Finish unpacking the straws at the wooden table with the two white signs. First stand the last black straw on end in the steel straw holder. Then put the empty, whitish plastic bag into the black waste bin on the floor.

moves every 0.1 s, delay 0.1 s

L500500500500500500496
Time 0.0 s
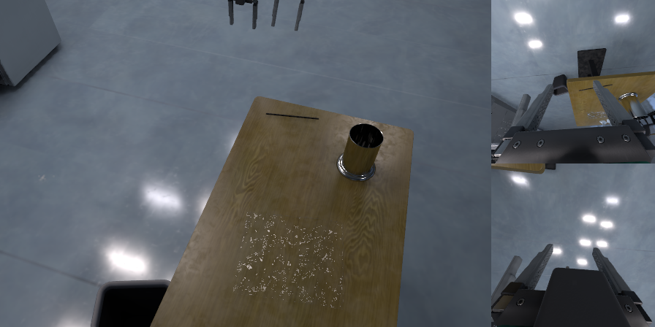C551 R497723598500600500406500533080e481618638 L537722592484588455594500467080e563633667

L508502502501495500500
L520506504503486499491
L535510508505476499500
L548512512507467498495
L556512516507461498500
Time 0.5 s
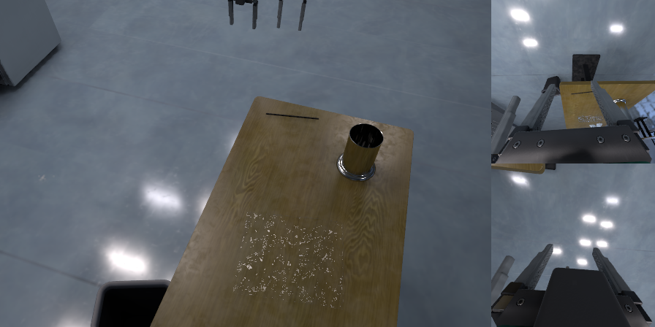C551 R497723598500600500406500533080e481618638 L543724593492589456598500482066e562633668

L559511520506457497494
L560510523504455496500
L560508527503455495495
L559506529501455494500
L557503532500455494494
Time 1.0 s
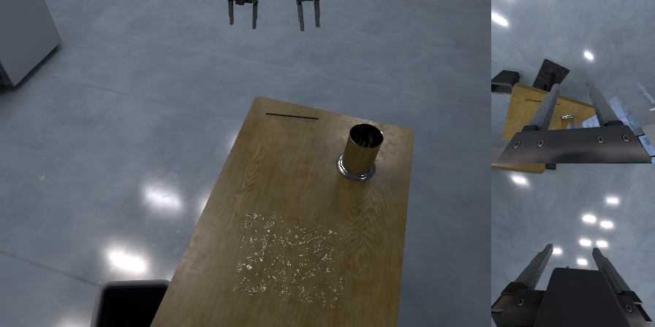C551 R497723598500600500406500533080e481618638 L566728601518592465592496538055e559632669

L555500534498455493500
L553498537497455492495
L551496539495455490500
L548494540494456489495
L545492541493458488500
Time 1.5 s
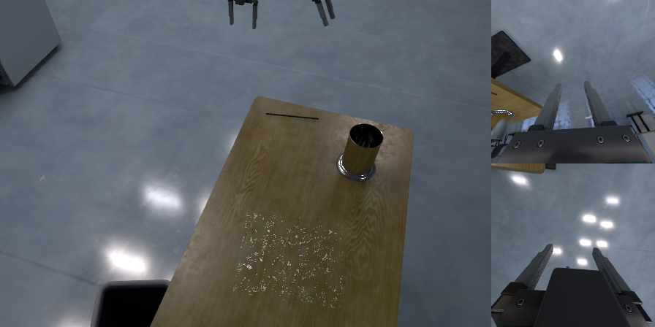C551 R497723598500600500406500533080e481618638 L587728614543588481554492584039e555632670

L541490541492460487497
L535489538492464488500
L528489533492469489500
L520491524494478491500
hold
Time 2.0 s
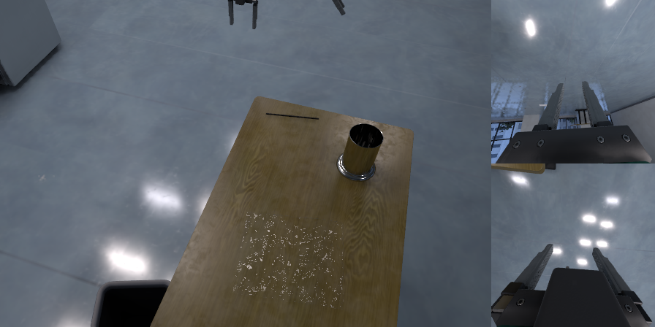C551 R497723598500600500406500533080e481618638 L601724628560580498506498600036e551632670

hold
L502499502
hold
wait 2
B502500500
B508498498
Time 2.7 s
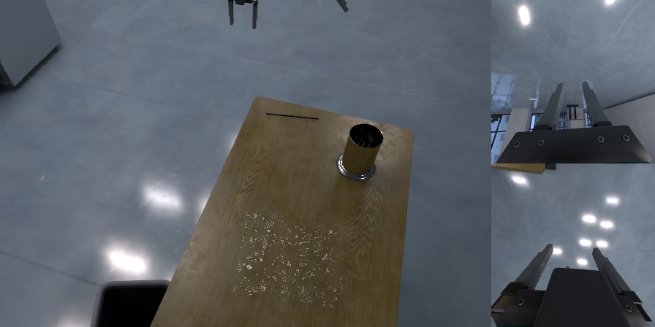C551 R497723598500600500406500533080e481618638 L603723631564577501499500600036e550632670

B517497496
B526495495
L500500499 B535494493
B542492491
B549490490
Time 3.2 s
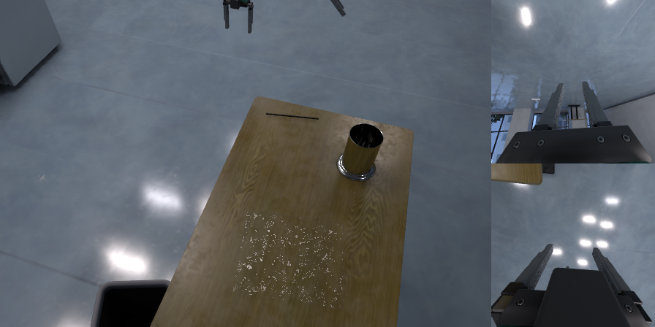C551 R490723588500600500406500534080e473618626 L597723619564577500501500600036e543632656

B555489489
B561488488
B565487486
B568486486
B571486485
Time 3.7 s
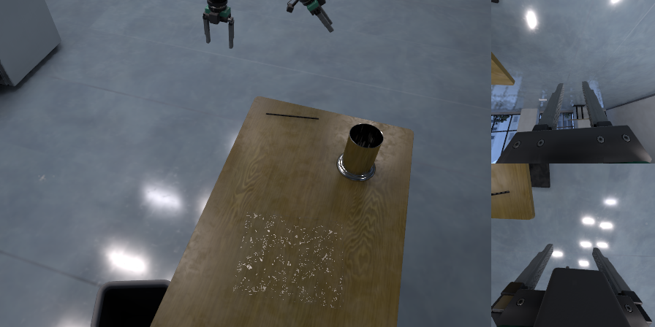C551 R473723565500600500408500538080e459618606 L581723592563577497505500600036e530632634

B572486485
B573485485
B572485486
B570486486
B566487486
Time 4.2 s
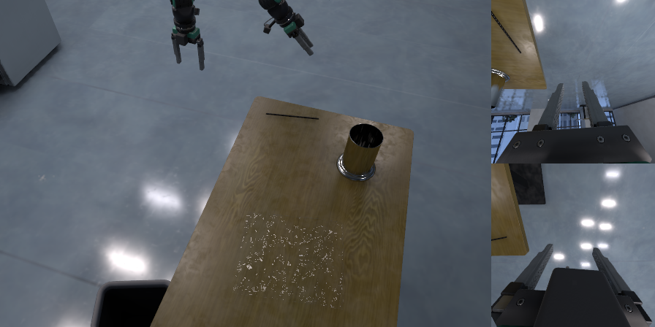C551 R448723534500600500410500543080e436618576 L557723556563577494510500600036e508632600

B562488487
B558488488
B552490489
B545491490
B538493492
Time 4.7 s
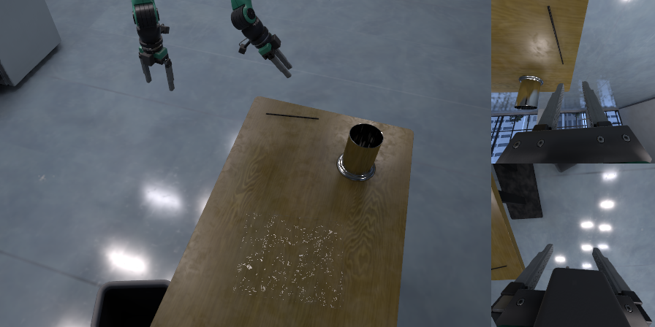C551 R425723510500600500412500547080e415618552 L535723526563577491514500599036e489632573

B530494494
B522496496
B513497497
hold
hold
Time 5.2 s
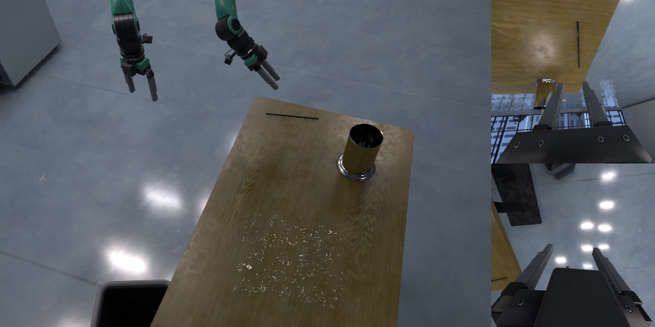C551 R415723499500600500413500549080e405618541 L525723513563577490516500599036e480632561

hold
hold
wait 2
R500502500e500502500 L500502500
R500508500e500508500 L500508500e500508500
R500517500e500517500 L500517500e500517500
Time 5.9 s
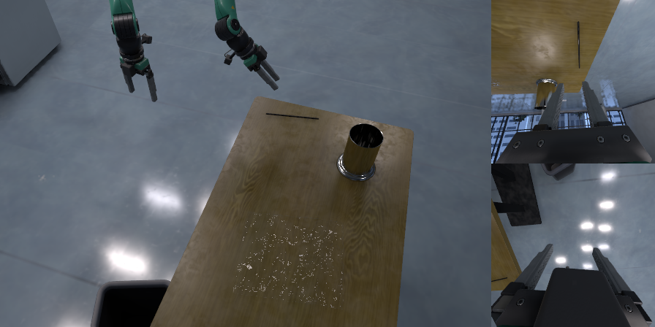C551 R415723499500600500413500549080e405618541 L525724513563577490517500599036e480632561

R500526500e502518492 L500525500e500525499
R500533500e503518488 L500533500e501529496
R500536499e502521490 L500536500e501531495
R500535499e501526495 L500535500e501532496
R500534499e500530499 L500534500e500532498
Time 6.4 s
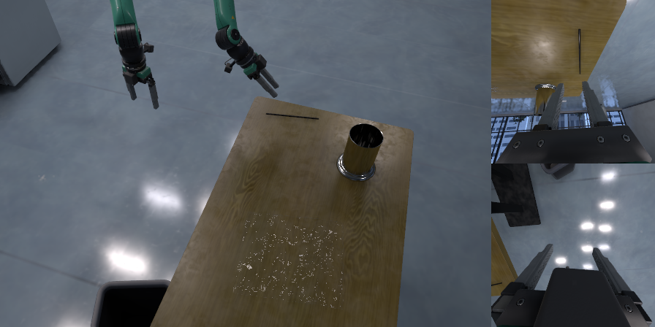C551 R415732499500600500413500549080e406625539 L525733513563577490516500599036e480641560

R501533498e500531500 L500532500e500531499
R501532498e500531500 L500531500e500531500
R501532499e500530500 L500530500e500531501
R500532499e500531500 L500531500e500531501
R500530499e500531500 L500528500e500530502
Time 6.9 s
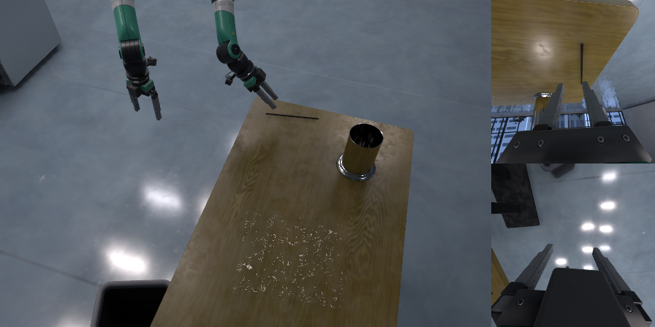C551 R415745499500600499413501549080e406637538 L525746513563577490516500599036e480653559

R500524499e497539512 L500523500e499527505
R500515499e497530512 L500514500e499518504
hold
hold
hold
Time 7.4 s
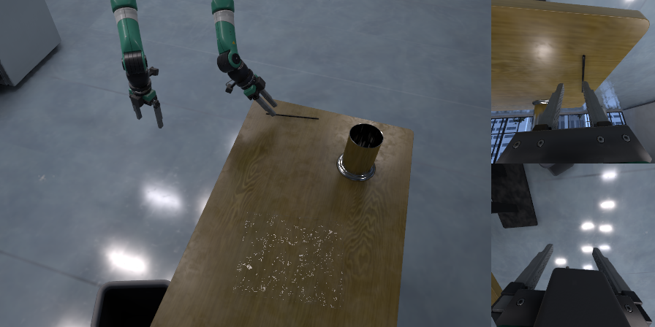C551 R415754499500600500413500549080e405649541 L525754513563577490517500599036e479663561

hold
hold
hold
L505503504500500499497
L510505508499499498493
L514509513
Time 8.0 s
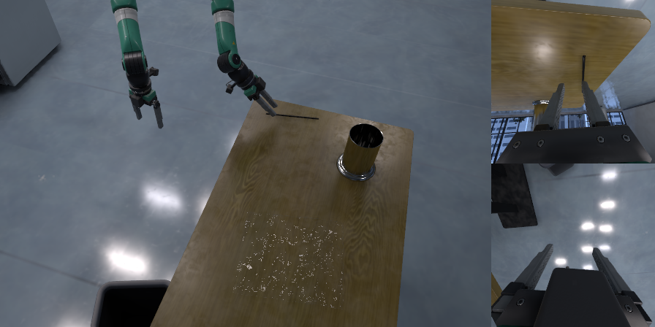C551 R415754499500600500413500549080e405649541 L525755513563577490517500599029e479663561

L513512515499499498500
L510516514500499498500
L506519511
L503519506
L500517503
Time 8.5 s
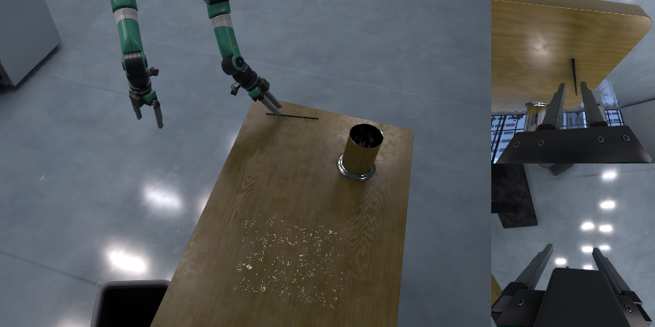C551 R415754499500600500413500549080e405649541 L530760518565575490515500599029e475664557

L499514501
L499510500
L500507501
hold
hold
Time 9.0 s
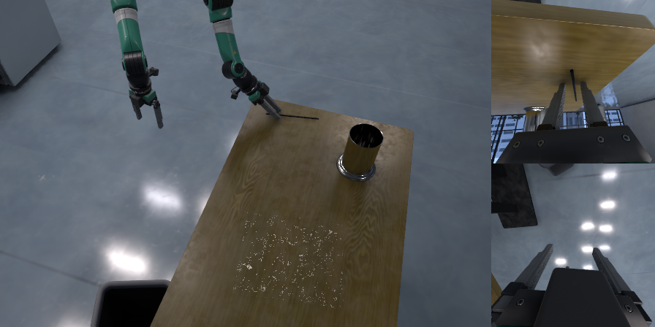C551 R415754499500600500413500549080e405649541 L530765518565575490515500599029e477665551

hold
hold
L500502500
L500504500
hold
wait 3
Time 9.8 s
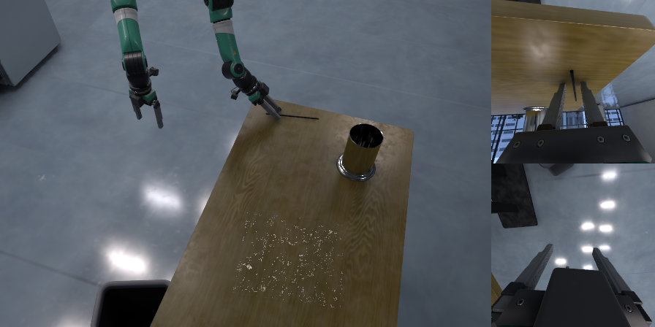C551 R415754499500600500413500549080e405649541 L530765518566575490515500599029e478665551

L500504500500500501471
hold
hold
hold
L500500500500500500500
L501500499500500500511
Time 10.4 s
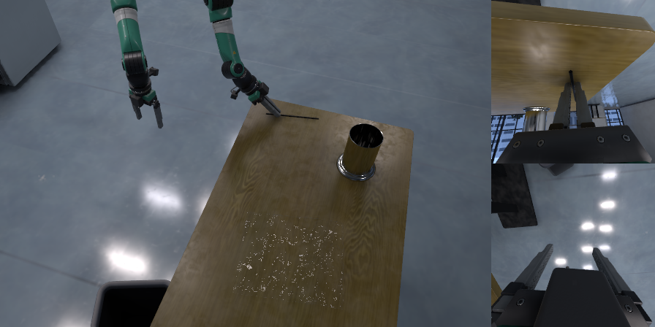C551 R415754499500600500413500549080e405649541 L529765519566575490515500599005e477665551

hold
hold
hold
L501500500
hold
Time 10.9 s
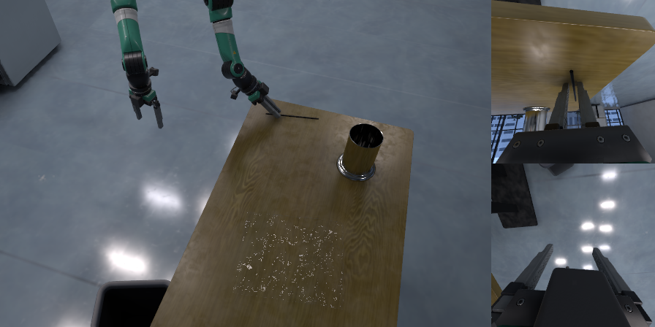C551 R415754499500600500413500549080e405649541 L530765519566575490515500599016e477665551

hold
hold
L500500500500500500484
hold
hold
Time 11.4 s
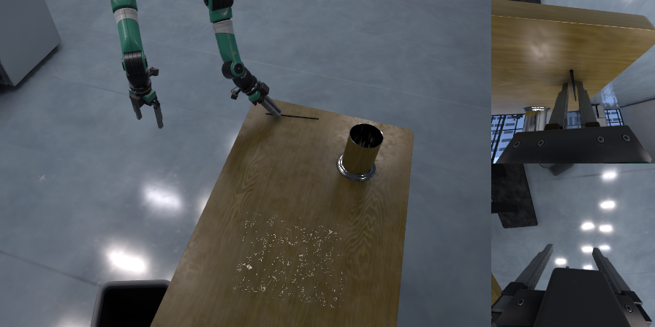C551 R415754499500600500413500549080e405649541 L530765519566575490515500599016e477665551

hold
hold
hold
L500496500
L499489500500500499500
L499482496498498499500
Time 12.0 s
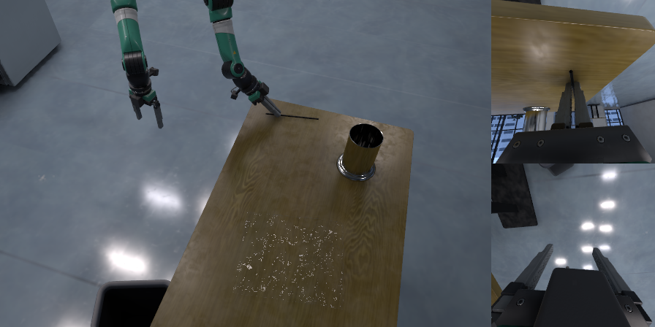C551 R415754499500600500413500549080e405649541 L530765519566575490515500599004e477665551

L500477489495495499500
L502475480490491501500
L506475471486488502500
L509476465482485503500
L513476461480484503500
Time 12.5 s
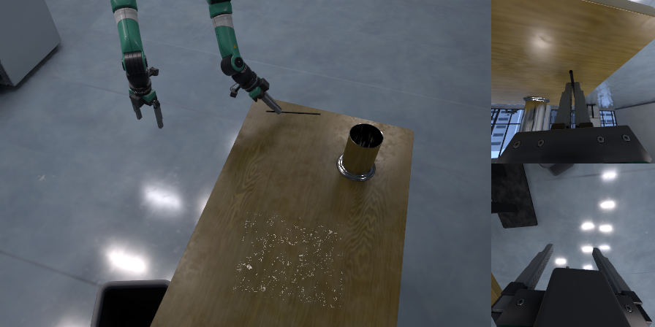C551 R415754499500600500413500549080e405649541 L530756514566574489507508599004e477664557

L515475458478483503500
L518474458478482503500
L520472458477482503500
L523470458476482503500
L525468459476482503500
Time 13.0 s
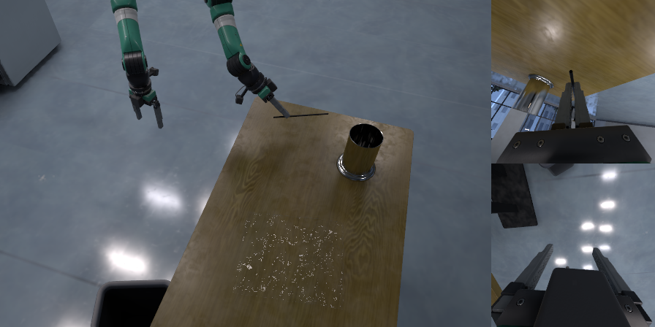C551 R415754499500600500413500549080e405649541 L535747498566573483483536592004e477665553

L527465460475482503500
L529463462475482503500
L531460464474483502500
L533458466474483502500
L536456468473483502500
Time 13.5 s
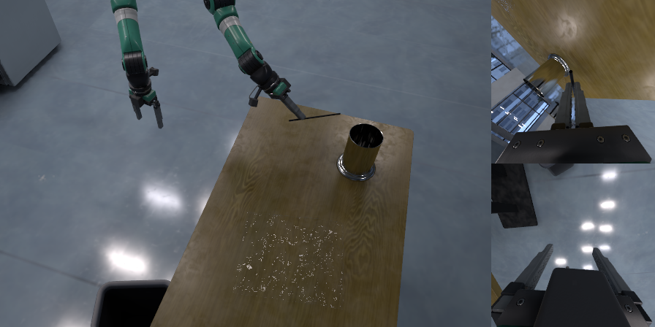C551 R415754499500600500413500549080e405649541 L547731481567569475459564565004e479666545

L537453470472482503500
L538451472471482504500
L540448475469481504500
L541447478467481505500
L542446481466480506500
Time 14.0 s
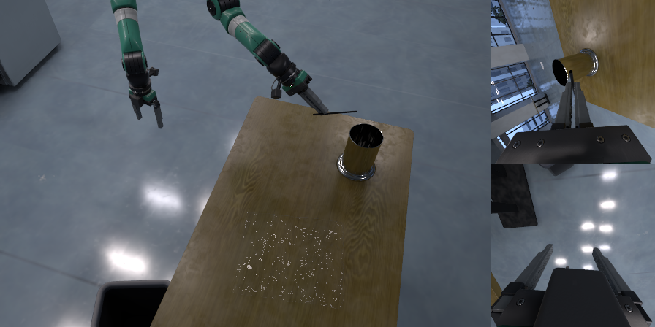C551 R415754499500600500413500549080e405649541 L560715470571563467445578530004e482666540

L541446484464480508500
L539449487463480511500
L536455491462480514500
L530465493462481518500
L524475495463481521500
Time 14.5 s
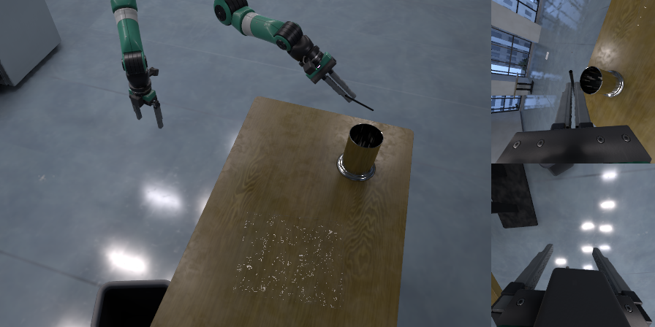C551 R415754499500600500413500549080e405649541 L575695463573554459434571475004e488666533

L519484495464483524500
L515489495465484525500
L512491496468486524500
L510492496473488520500
L507493498481492515500
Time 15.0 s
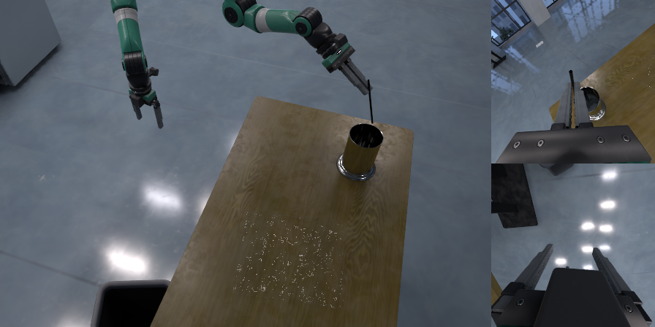C551 R415754499500600500413500549080e405649541 L583687461567554449429525434004e495664529

L504496498489495509500
L502498499495498504500
hold
hold
hold
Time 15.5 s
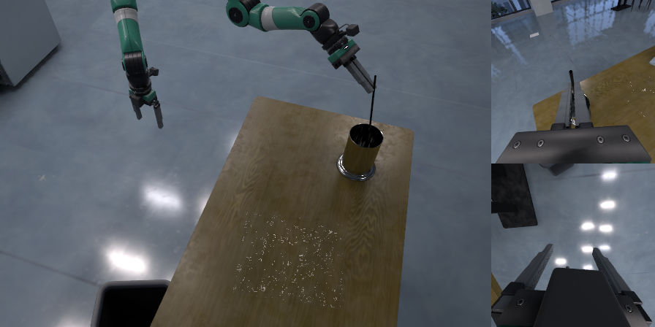C551 R415754499500600500413500549080e405649541 L585686460563554444432504427004e497664529

L503513498501500502500
L506527496502499505500
L510541494504499508500
L512549492505499509500
L512553491506499510500
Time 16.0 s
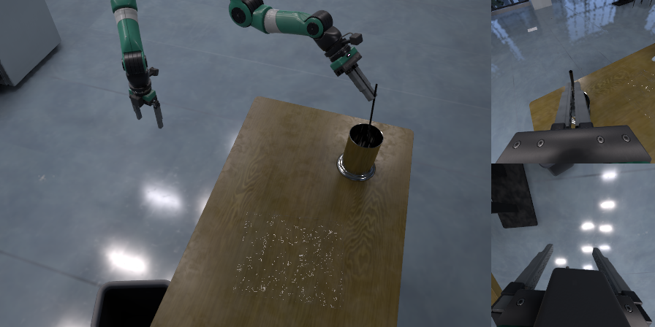C551 R415754499500600500413500549080e405649541 L588696459560560447433502426004e501663526

L511554491507499509500
L510551491507500508500
L508547493506500507500
L506541495505500506500
L504535497504500505500
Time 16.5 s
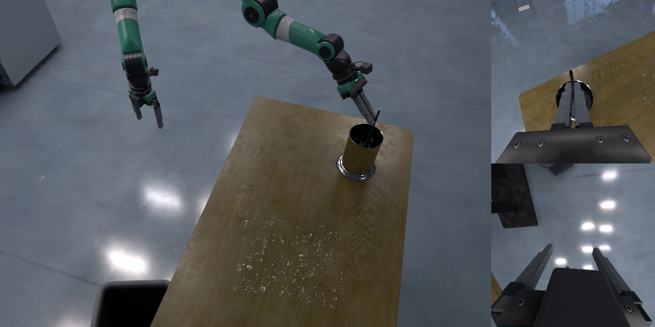C551 R415754499500600500413500549080e405649541 L591714456554569452433501426004e509659520

L502528498
L501522498502500502500
L500517499
L500513500
hold
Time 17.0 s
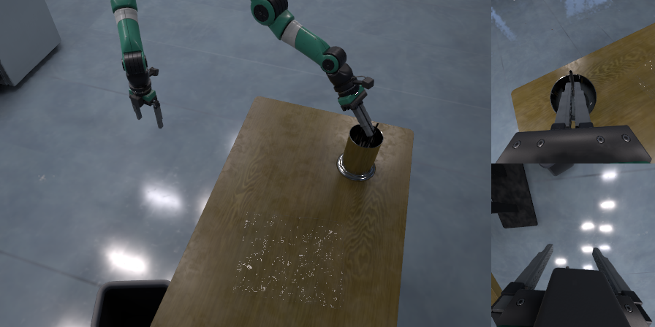C551 R415754499500600500413500549080e405649541 L592724455551573454433501426004e515654516

hold
hold
L500501500
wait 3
L500500500500500500526
hold
hold
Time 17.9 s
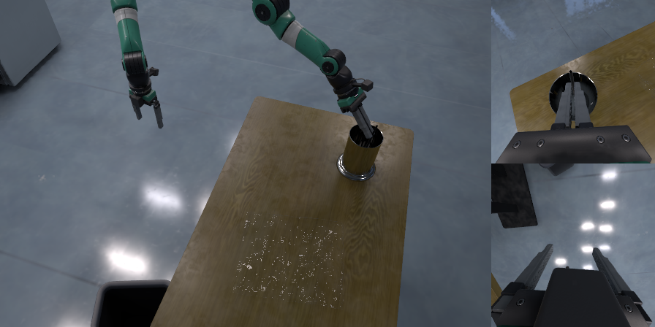C551 R415754499500600500413500549080e405649541 L592726455551573454433501426004e516654515

hold
hold
hold
L500499500
L499494500
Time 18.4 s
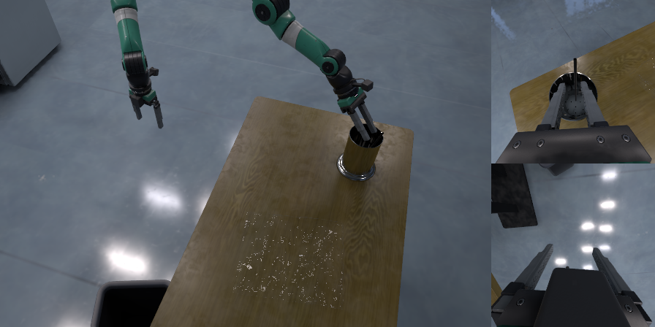C551 R415754499500600500413500549080e405649541 L592726455551573454433501426030e516654515

L498488501
L495483503
L493480506
L488482512500500501500
L482484518
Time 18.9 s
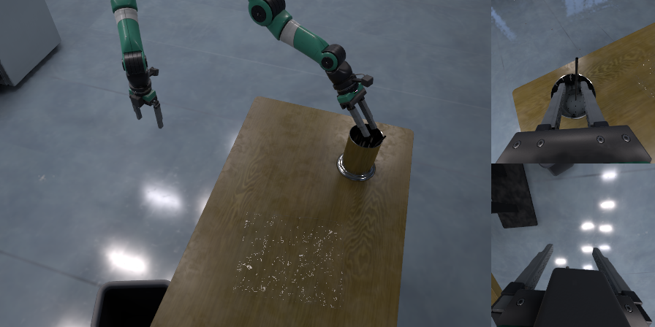C551 R415754499500600500413500549080e405649541 L591721455551573454433501426030e513656517

L474488525
L466491530501500500508
L457494533501501500500
L450498531501504501539
L445508517502511502500
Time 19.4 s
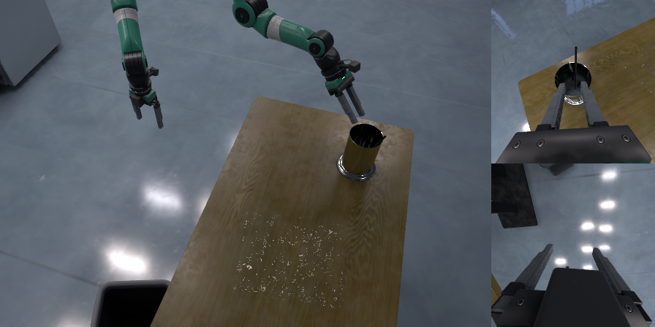C551 R415754499500600500413500549080e405649541 L581716465551573455433501426036e500663527

L443518501502518503500
L450522487502521503500
L459520484501519502500
L474513488501513501500
L486507493
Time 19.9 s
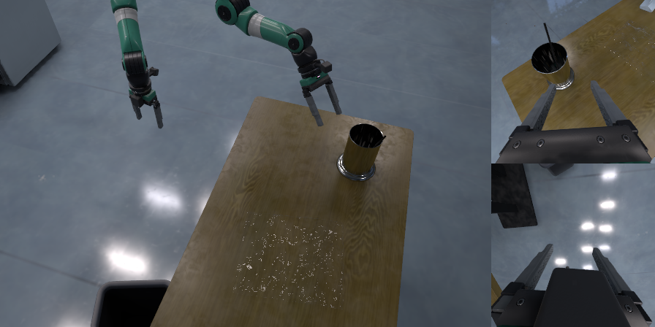C551 R415754499500600500413500549080e405649541 L560722466538576447418501443069e488666535

L495502497500503501500
hold
hold
hold
B500501499
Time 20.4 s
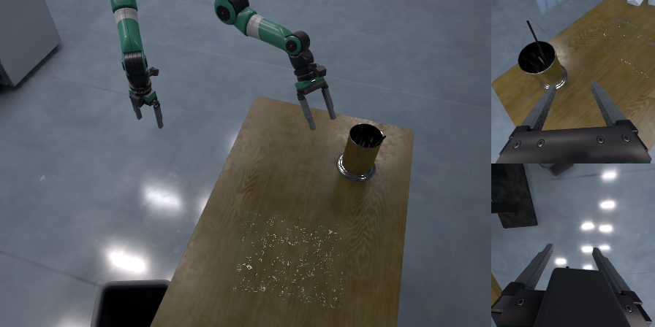C551 R415754499500600500413500549080e405649541 L557723465535576446416500446069e488666535

B504507491
B511517477
B519530460
B526541445
B531548435
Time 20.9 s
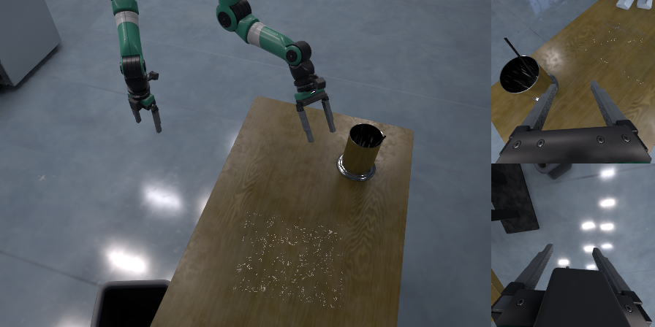C551 R414754493500600500417500556080e408649537 L554723448530576443412500453069e490666525

B534552429
B535552428
B533549432
B528543442
B521534454
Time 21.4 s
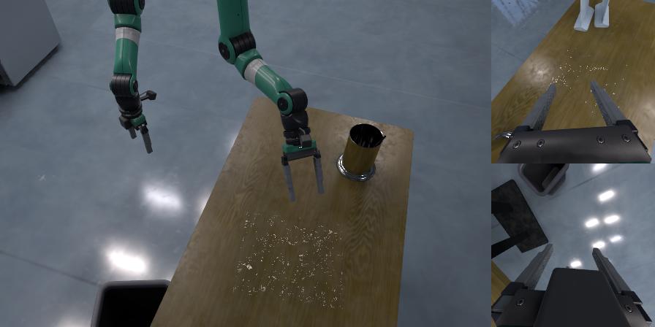C551 R410754472500600500433500574080e415649517 L535723394516576437403500476069e492666486

B513522470
B506509487
hold
hold
hold
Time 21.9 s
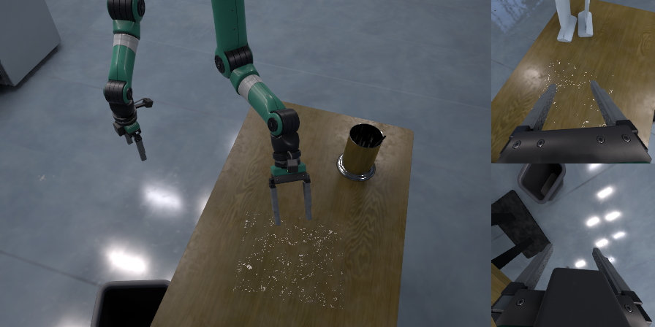C551 R408754467500600500439500579080e416649509 L526723380511577437401500483069e490666470

L500500499
hold
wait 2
R500502500e500502500 L500502500
R500507500e500507500 L500507500e500507500
R500515500e500515500 L500515500e500515500
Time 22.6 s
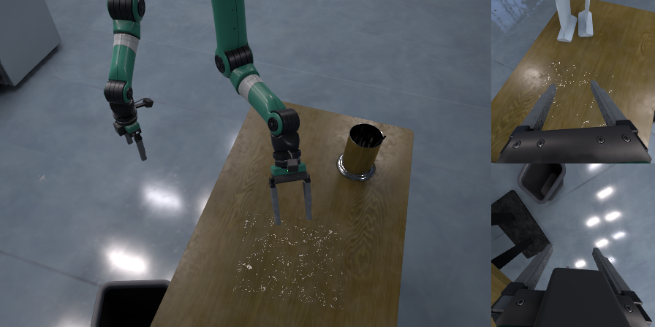C551 R408754466500600500439500579080e416650509 L526724380511576436401500483069e490666471

R500524500e499516492 L500524500e500522500
R500532500e498517488 L500532500e500527499
R500535499e498521490 L500535500e500530499
R500535499e499526495 L500534500e500531500
R500533499e500530499 L500533501e500531500
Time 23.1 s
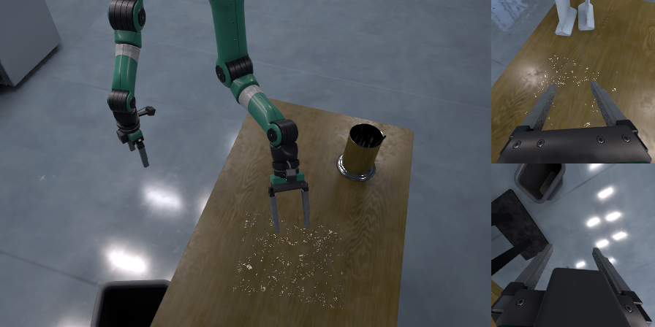C551 R408764467500600499439501579080e415655506 L526734380511576436401500483069e490674471

R500532499e500530500 L500531500e500531500
R500532499e500531500 L500531500e500531500
R500532499e500531500 L500531500e500531500
R500531499e500530499 L500530500e500531500
R500527499e502541512 L500526500e500531501
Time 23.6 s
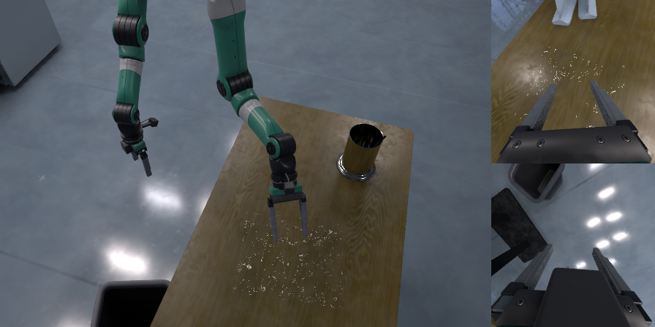C551 R408777467500600499439501579080e415667506 L526747380511576436401500483069e490686471

R499519499e502534512 L500518500e500523501
hold
hold
R500501500
hold
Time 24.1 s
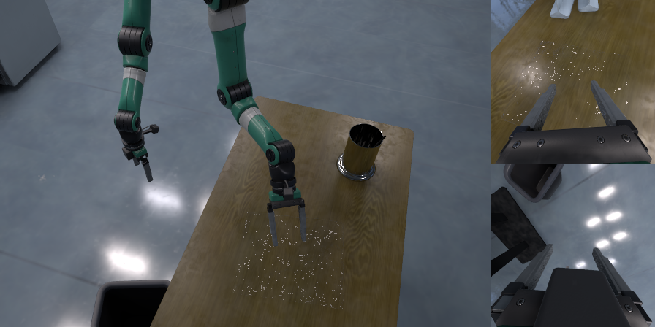C551 R408782466500600500439500579080e416678509 L526752380511576437401500483069e490695471

hold
hold
hold
L506509493501501500500
L511517487501503500500
L512526486
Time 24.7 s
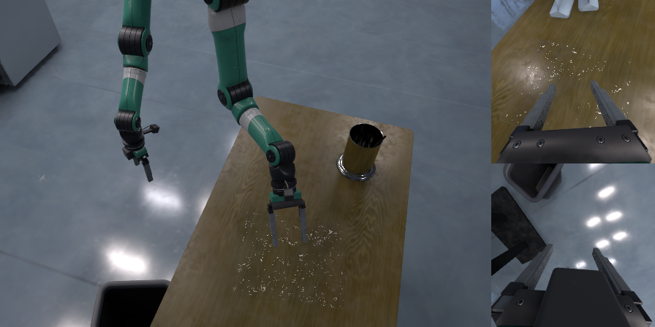C551 R408783467500600500439500579080e416678509 L527753379511577437401500483069e490695470

L509530490501502500500
L504529496
L501525500
L500517501
L500510501
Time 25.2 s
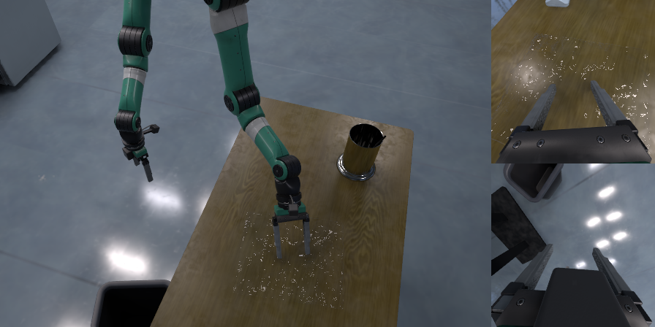C551 R408783466500600500439500579080e416678509 L530764376509577437401500486069e495693463

hold
hold
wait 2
L499504501501500500490
L499504501501500500490
L499504501501500500490
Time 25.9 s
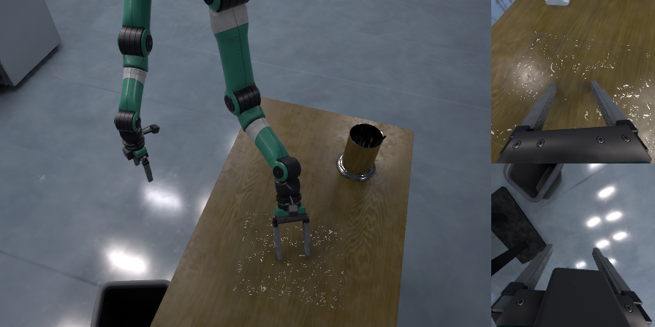C551 R408783466500600500439500579080e416678509 L530765375509577437401500486067e495693462

L499504502501500500490
L499504501501500500490
L499504502501500500490
L499504502501500500490
L499504502501500500490
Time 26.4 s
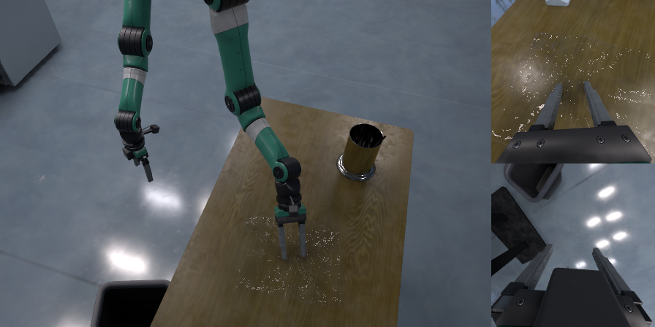C551 R408783466500600500439500579080e416678509 L530765375509577437401500486040e495693462

L499504502501500500490
L499504502501500500490
L499504502501500500490
L499504503501500500490
L499504503501500500490
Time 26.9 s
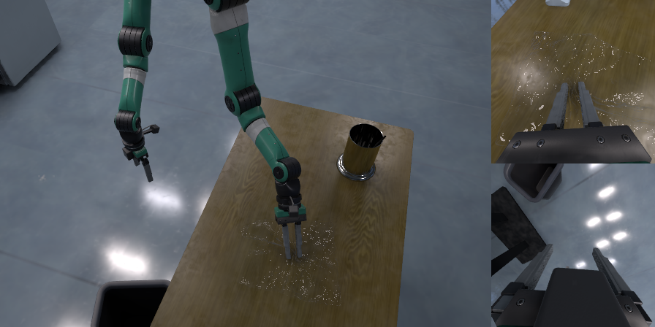C551 R408783466500600500439500579080e416678509 L530765375509577436401500486014e495693462

L499504503502500500494
L499504503502500500495
L498504502501500500495
hold
hold
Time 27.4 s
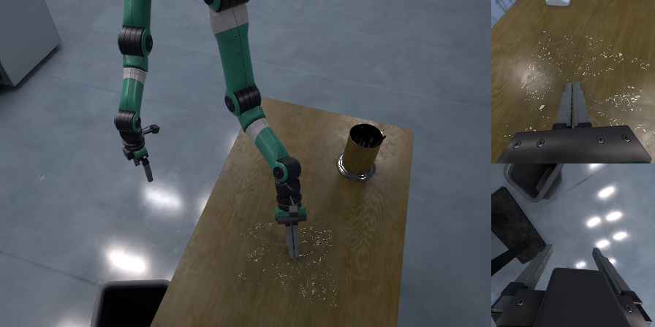C551 R408783466500600500439500579080e416678509 L530765375509577437401500486002e495693462

hold
hold
hold
hold
hold
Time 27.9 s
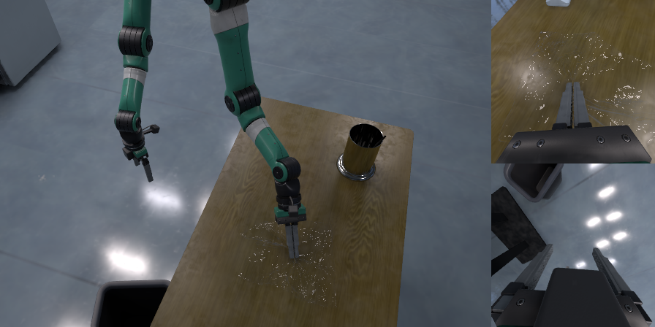C551 R408783466500600500439500579080e416678509 L530765375510577436401500485002e495693462

hold
L498499502
L497492502
L492484504501504498500
L484478507501508494500
L474478512501513490500
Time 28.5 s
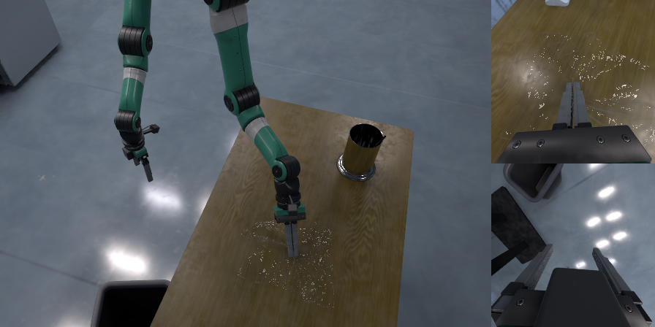C551 R408783466500600500439500579080e416678509 L529763376509577437401501486002e494693463

L467480517500516487500
L464480521500518485500
L463478524500519484500
L462475526500520483500
L462472529499521482500
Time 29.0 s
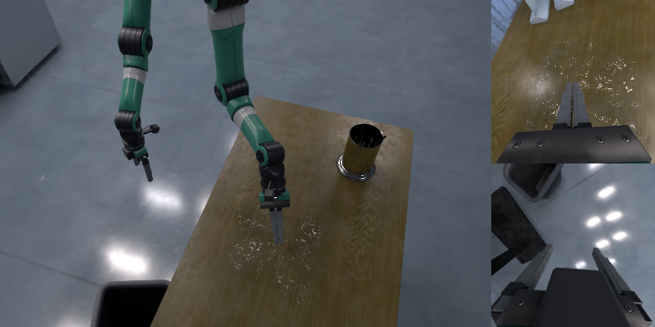C551 R408783466500600500439500579080e416678509 L518754382510576436402518506002e487695476

L463469532499522481500
L464465534498523481500
L466460536498523480500
L468456538498522480500
L473456536498520481500
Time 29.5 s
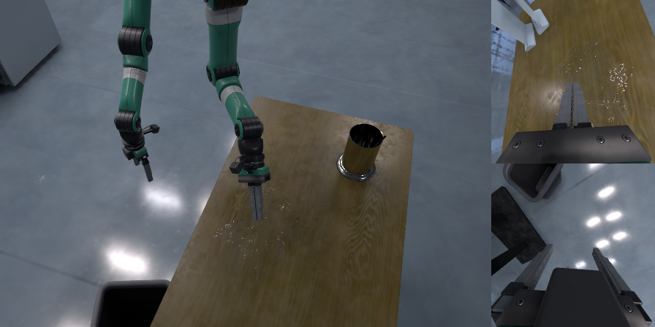C551 R408783466500600500439500579080e416678509 L503740396509572431417544535002e480691499

L479461531498517484500
L486471522498513488500
L492482512
hold
hold
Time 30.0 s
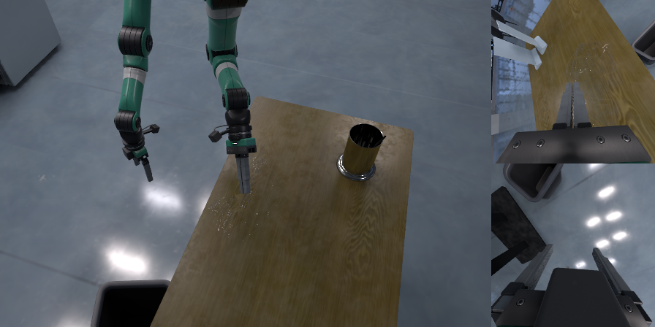C551 R408783467500600500439500579080e416678509 L496728406509569428434558547002e480687510

hold
hold
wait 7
B504501496
B513503487
L499500499 B526506475
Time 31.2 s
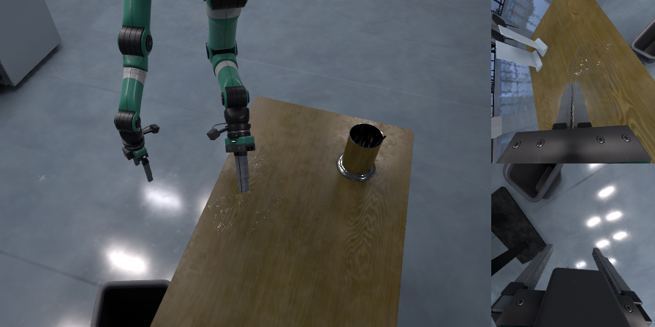C551 R408783466500600500439500579080e416678509 L495727406508568428435559548002e480687511

B539510464
B549512454
B557513446
B563514441
B565515438
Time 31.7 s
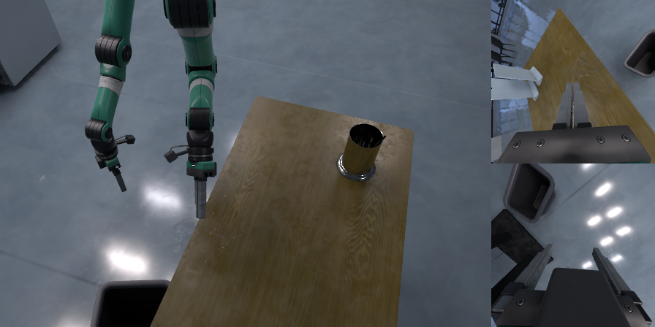C551 R381783455500600500454500589080e396678495 L457727380495568427445559559002e460687486

B565515439
L500500501 B561514442
B556513447
B548511454
B538509464
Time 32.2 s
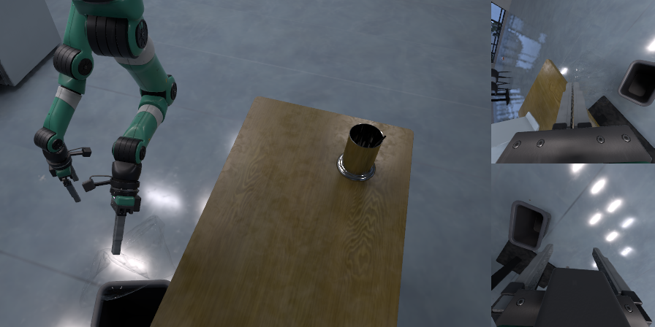C551 R351783448500600500471500596080e376678486 L412727360482568429456559568002e437687465

B525506475
B512503488
hold
hold
hold
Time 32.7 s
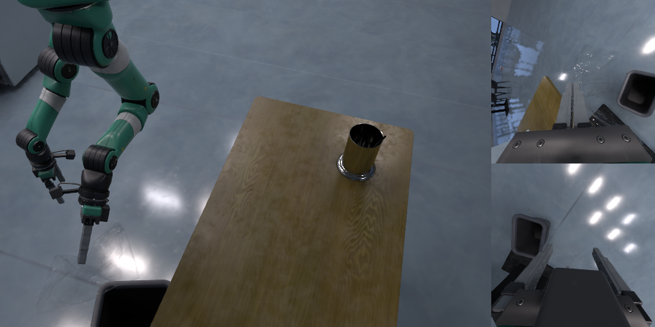C551 R342783447500600500477500597080e367678483 L397727356478568431461559571002e426687458

hold
hold
hold
hold
hold
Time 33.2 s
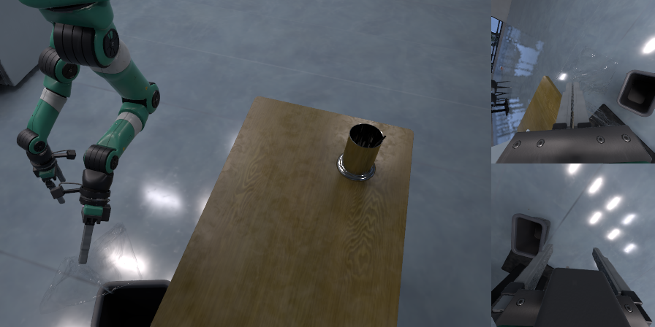C551 R342783447500600500477500597080e367678483 L397727356478568431461559571002e426687458

R500501500e500501500 L500501500
R500505500e500505500 L500505500e500505500
R500509500e500509500 L500509500e500509500
R500515500e500515500 L500515500e500515500
R500520500e500520500 L500519500e500520500
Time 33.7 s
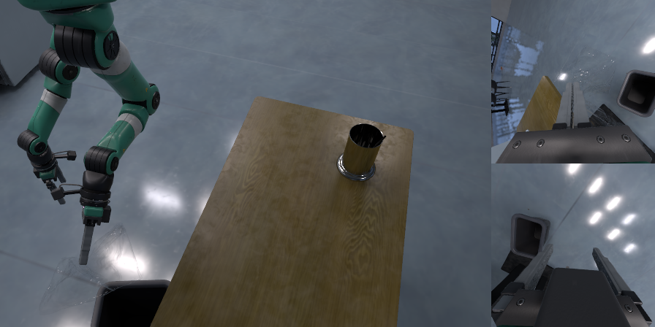C551 R342784447500600500477500597080e367679483 L397729356478568431461559571002e426688458

R500525500e499523498 L500525500e500525500
R500529500e494519491 L500529500e500527500
R500533499e493518490 L500533500e500528500
R499535499e495522493 L500535500e500530500
R500534499e498527497 L500534500e500531500
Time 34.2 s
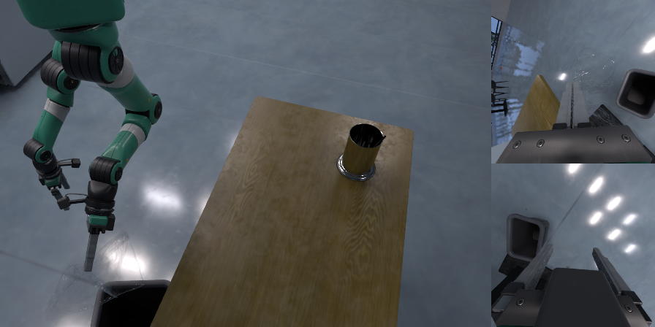C551 R342795447500600500477500597080e366687481 L397740356478568430461559571002e426697458

R500534499e500531500 L500533501e500531500
R499534499e500532501 L500533500e500531500
R499533499e500532501 L500532500e500531500
R499533499e500531500 L500532500e500531500
R499532499e500531500 L500531500e500531500
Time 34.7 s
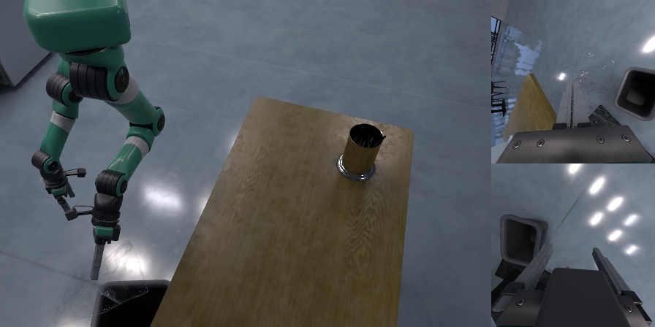C551 R342809447499600499477501597080e365701480 L397754356478568431461559571002e426712458

R499532499e500531500 L500531500e500531500
R499533499e500531500 L500531500e500531500
R500533499e500531500 L500532500e500531500
R500533499e500531500 L500532500e500531500
R500533499e501532501 L500532500e500531500
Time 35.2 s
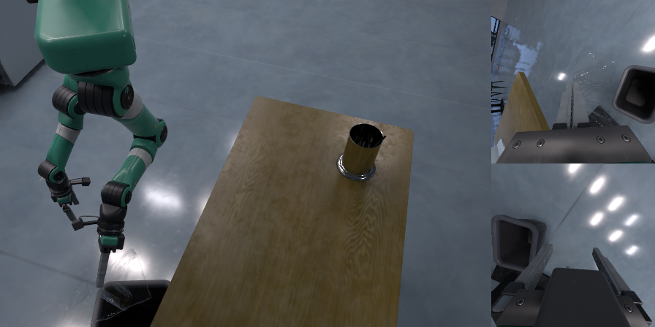C551 R342820447499600499477501597080e365711480 L397765356478568431461559571002e426722458

R499533499e500532501 L500532500e500531500
R499533500e500532501 L500532500e500531500
R499533499e500531500 L500532500e500531500
R499533499e500531500 L500531500e500531500
R500532499e500531500 L500531500e500531500
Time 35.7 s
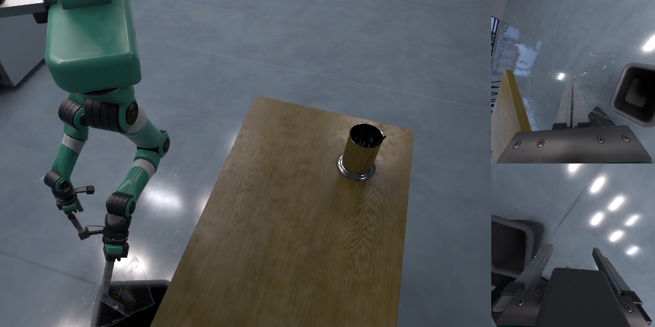C551 R342833447499600499477501597080e365723480 L397778356478568431461559571002e426734458

R500533499e500531500 L500531500e500531500
R500533499e500532501 L500532500e500531500
R499533499e500532501 L500532500e500531500
R499532499e500531500 L500532500e500531500
R499532499e500531500 L500531500e500531500
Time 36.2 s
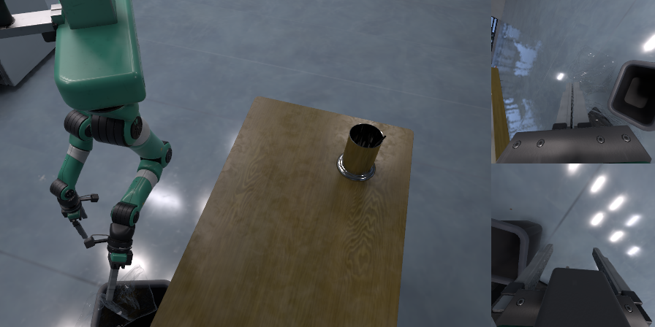C551 R342845447499600499477501597080e365736480 L397790356478568430461559571002e426747458

R499533499e500531500 L500531500e500531500
R500533499e500531500 L500532500e500531500
R500532500e500531500 L500531500e500531500
R500529500e502533502 L500528500e500531500
R499524499e507539511 L500523500e500529500
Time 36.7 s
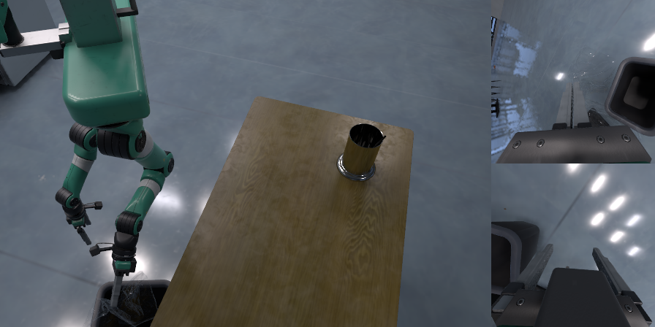C551 R342858447500600499477501597080e365748480 L397803356478568430461559571002e426759458

R500519500e507533510 L500518500e500523500
R500513500e505523508 L500512500e500515500
Re502510503 L500507500
hold
hold
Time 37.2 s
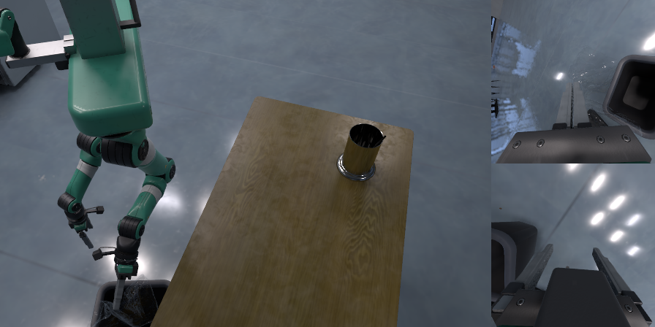C551 R342864447500600500477500597080e367759483 L397808356478568431461559571002e426768458

hold
hold
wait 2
L496513508502505497500
L492527518503510494500
L488542530505516490500
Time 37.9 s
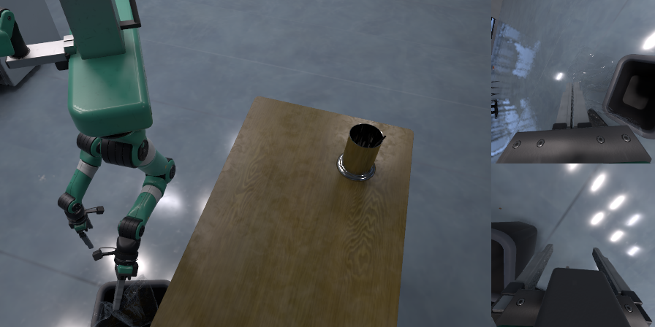C551 R342864447500600500477500597080e367759483 L396811358477570432465559573002e426768458

L487552540506520487500
L489558546507523485500
L492561548508524485500
L497563545509522486500
L499565540510519487500
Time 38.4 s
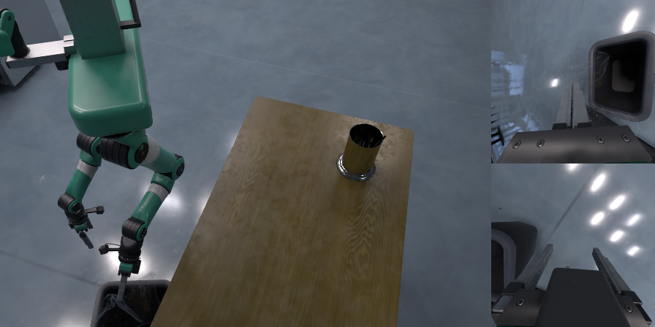C551 R342864447500600500477500597080e367759482 L393831373473578444495557582002e433765460

L500568529511514489500
L500570518512509490500
L500570507511505492500
L499569501511502494500
L499565499509500495500
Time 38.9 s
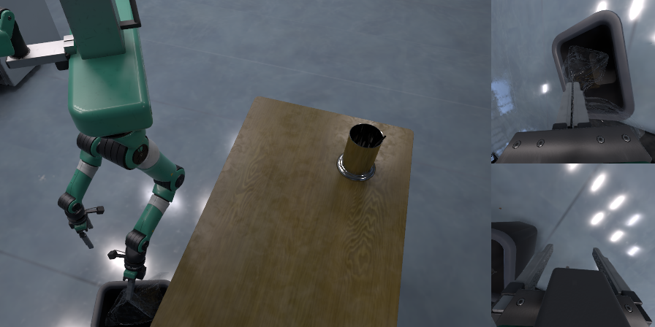C551 R342864447500600500477500597080e367759483 L393858382477589460516544588002e434769452

L499561498509500495500
L499554499508500496500
L500548499507500496500
L500541501506500497500
L501535502506500497500
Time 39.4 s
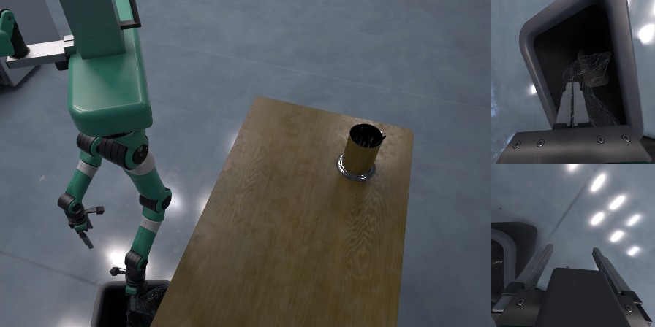C551 R342864447500600500477500597080e367760483 L392881381483594469518534592002e423775435

L502529503506500497500
L502524504505500497500
L502519504505500497500
L502514504
L502508503503500498500
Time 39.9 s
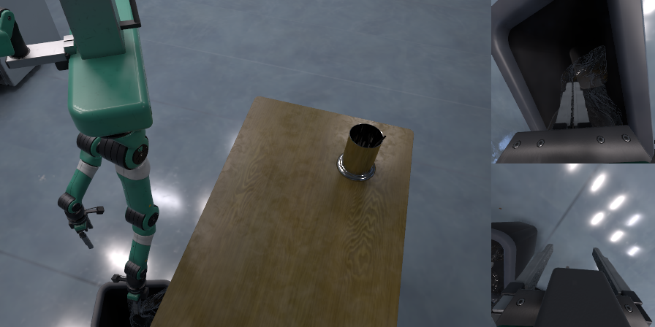C551 R342864447500600500477500597080e367759483 L393892382486596476519526595002e413776417

hold
hold
hold
hold
hold
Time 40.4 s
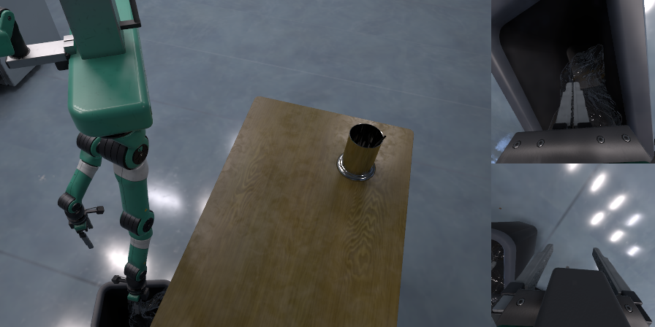C551 R342864447500600500477500597080e367759482 L393893382487597477519525595002e411775414

hold
L500500500500500500540
L500500500500500500540
L500500500500500500540
L500500500500500500537
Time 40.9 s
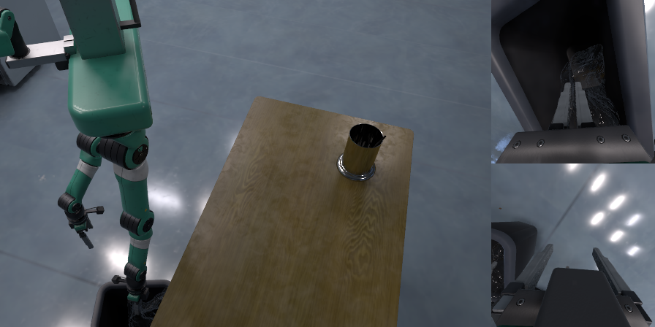C551 R342864447500600500477500597080e367759482 L393893382487597477519525595015e411775414

hold
hold
L500500500500500500503
L499498499499500501500
L498494498498500501504
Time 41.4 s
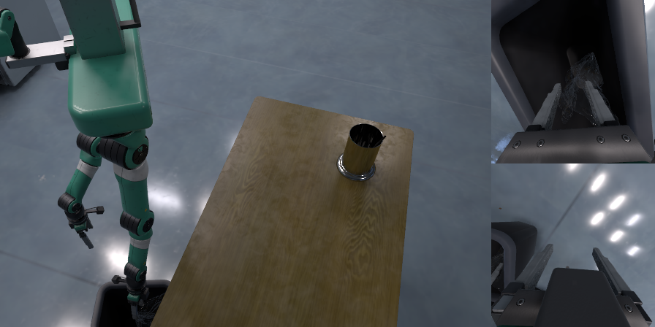C551 R342864447500600500477500597080e367759482 L393893382487597477519525595048e411775414

L498489497497500502500
L499484497496500502505
L499478497495500503500
L499473498495500503505
L499467499495500503500
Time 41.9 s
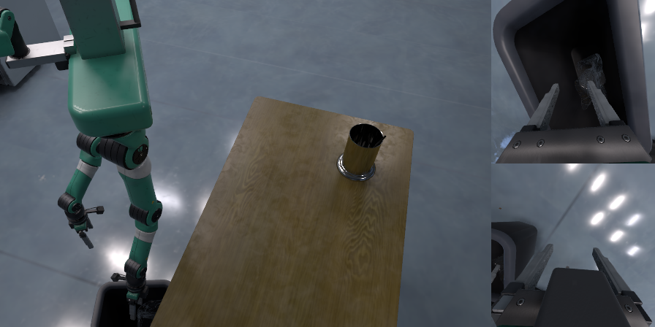C551 R342864447500600500477500597080e367759482 L392887381485595473518530594062e417776424

L500461500495500503505
L500453501494500504500
L501446502493500504500
L501440503492500505500
L501436504491500505503
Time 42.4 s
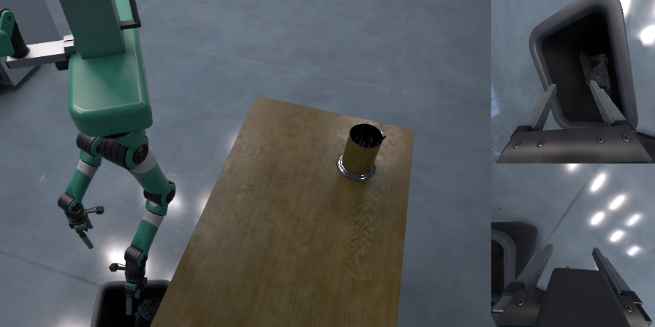C551 R342864447500600500477500597080e367759482 L392870381481592466517537591067e426774440

L501433503489500506500
L501432502488500506500
L500439501489500506500
L500450500491500505500
L500467500
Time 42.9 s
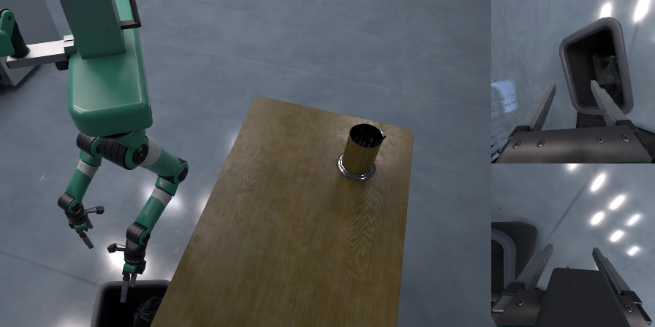C551 R342864447500600500477500597080e367759482 L393845383474585454513550586070e436766457

hold
L500493499498500501500
hold
hold
hold
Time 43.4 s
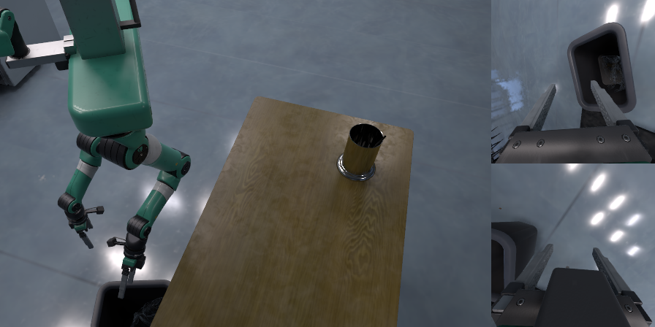C551 R342864447500600500477500597080e367759482 L393839382472582451512554583070e439763461

hold
hold
hold
hold
hold
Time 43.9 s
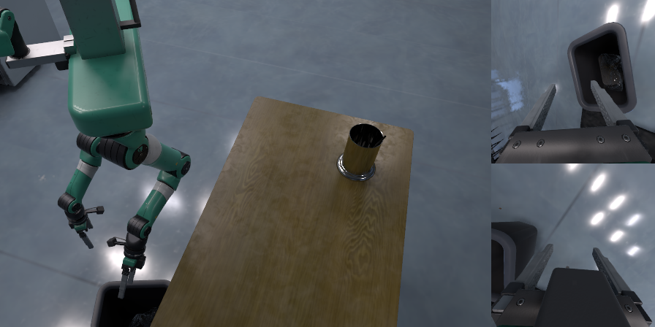C551 R342864447500600500477500597080e367759482 L393839382472582451512554583070e439763461

hold
hold
hold
hold
hold
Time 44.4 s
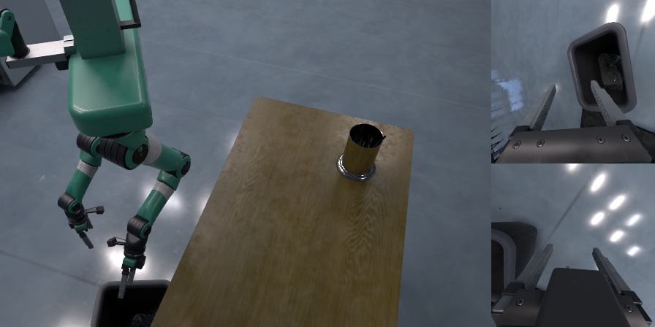C551 R342864447500600500477500597080e367759482 L393839382472582451512554583070e439763461

hold
hold
hold
hold
hold
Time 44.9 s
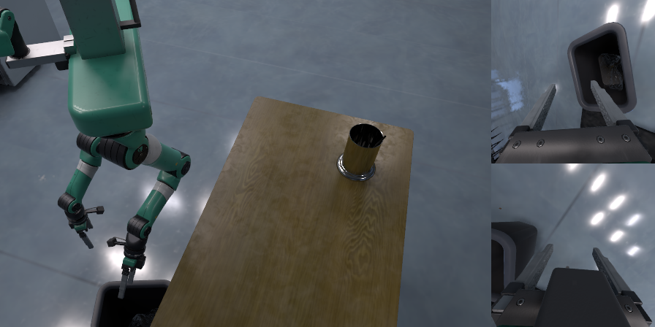C551 R342864447500600500477500597080e367759482 L393839382472582451512554583070e439763461

hold
hold
hold
hold
hold
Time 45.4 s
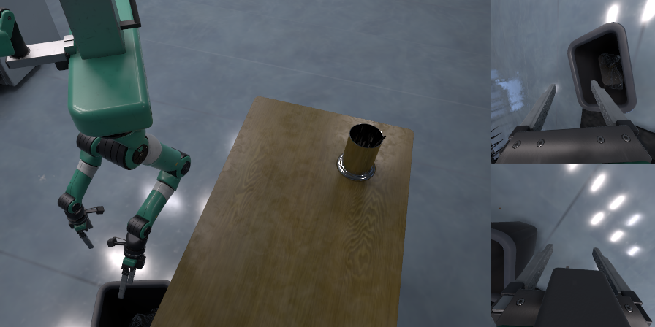C551 R342864447500600500477500597080e367759482 L393839382472582451512554583070e439763461

done
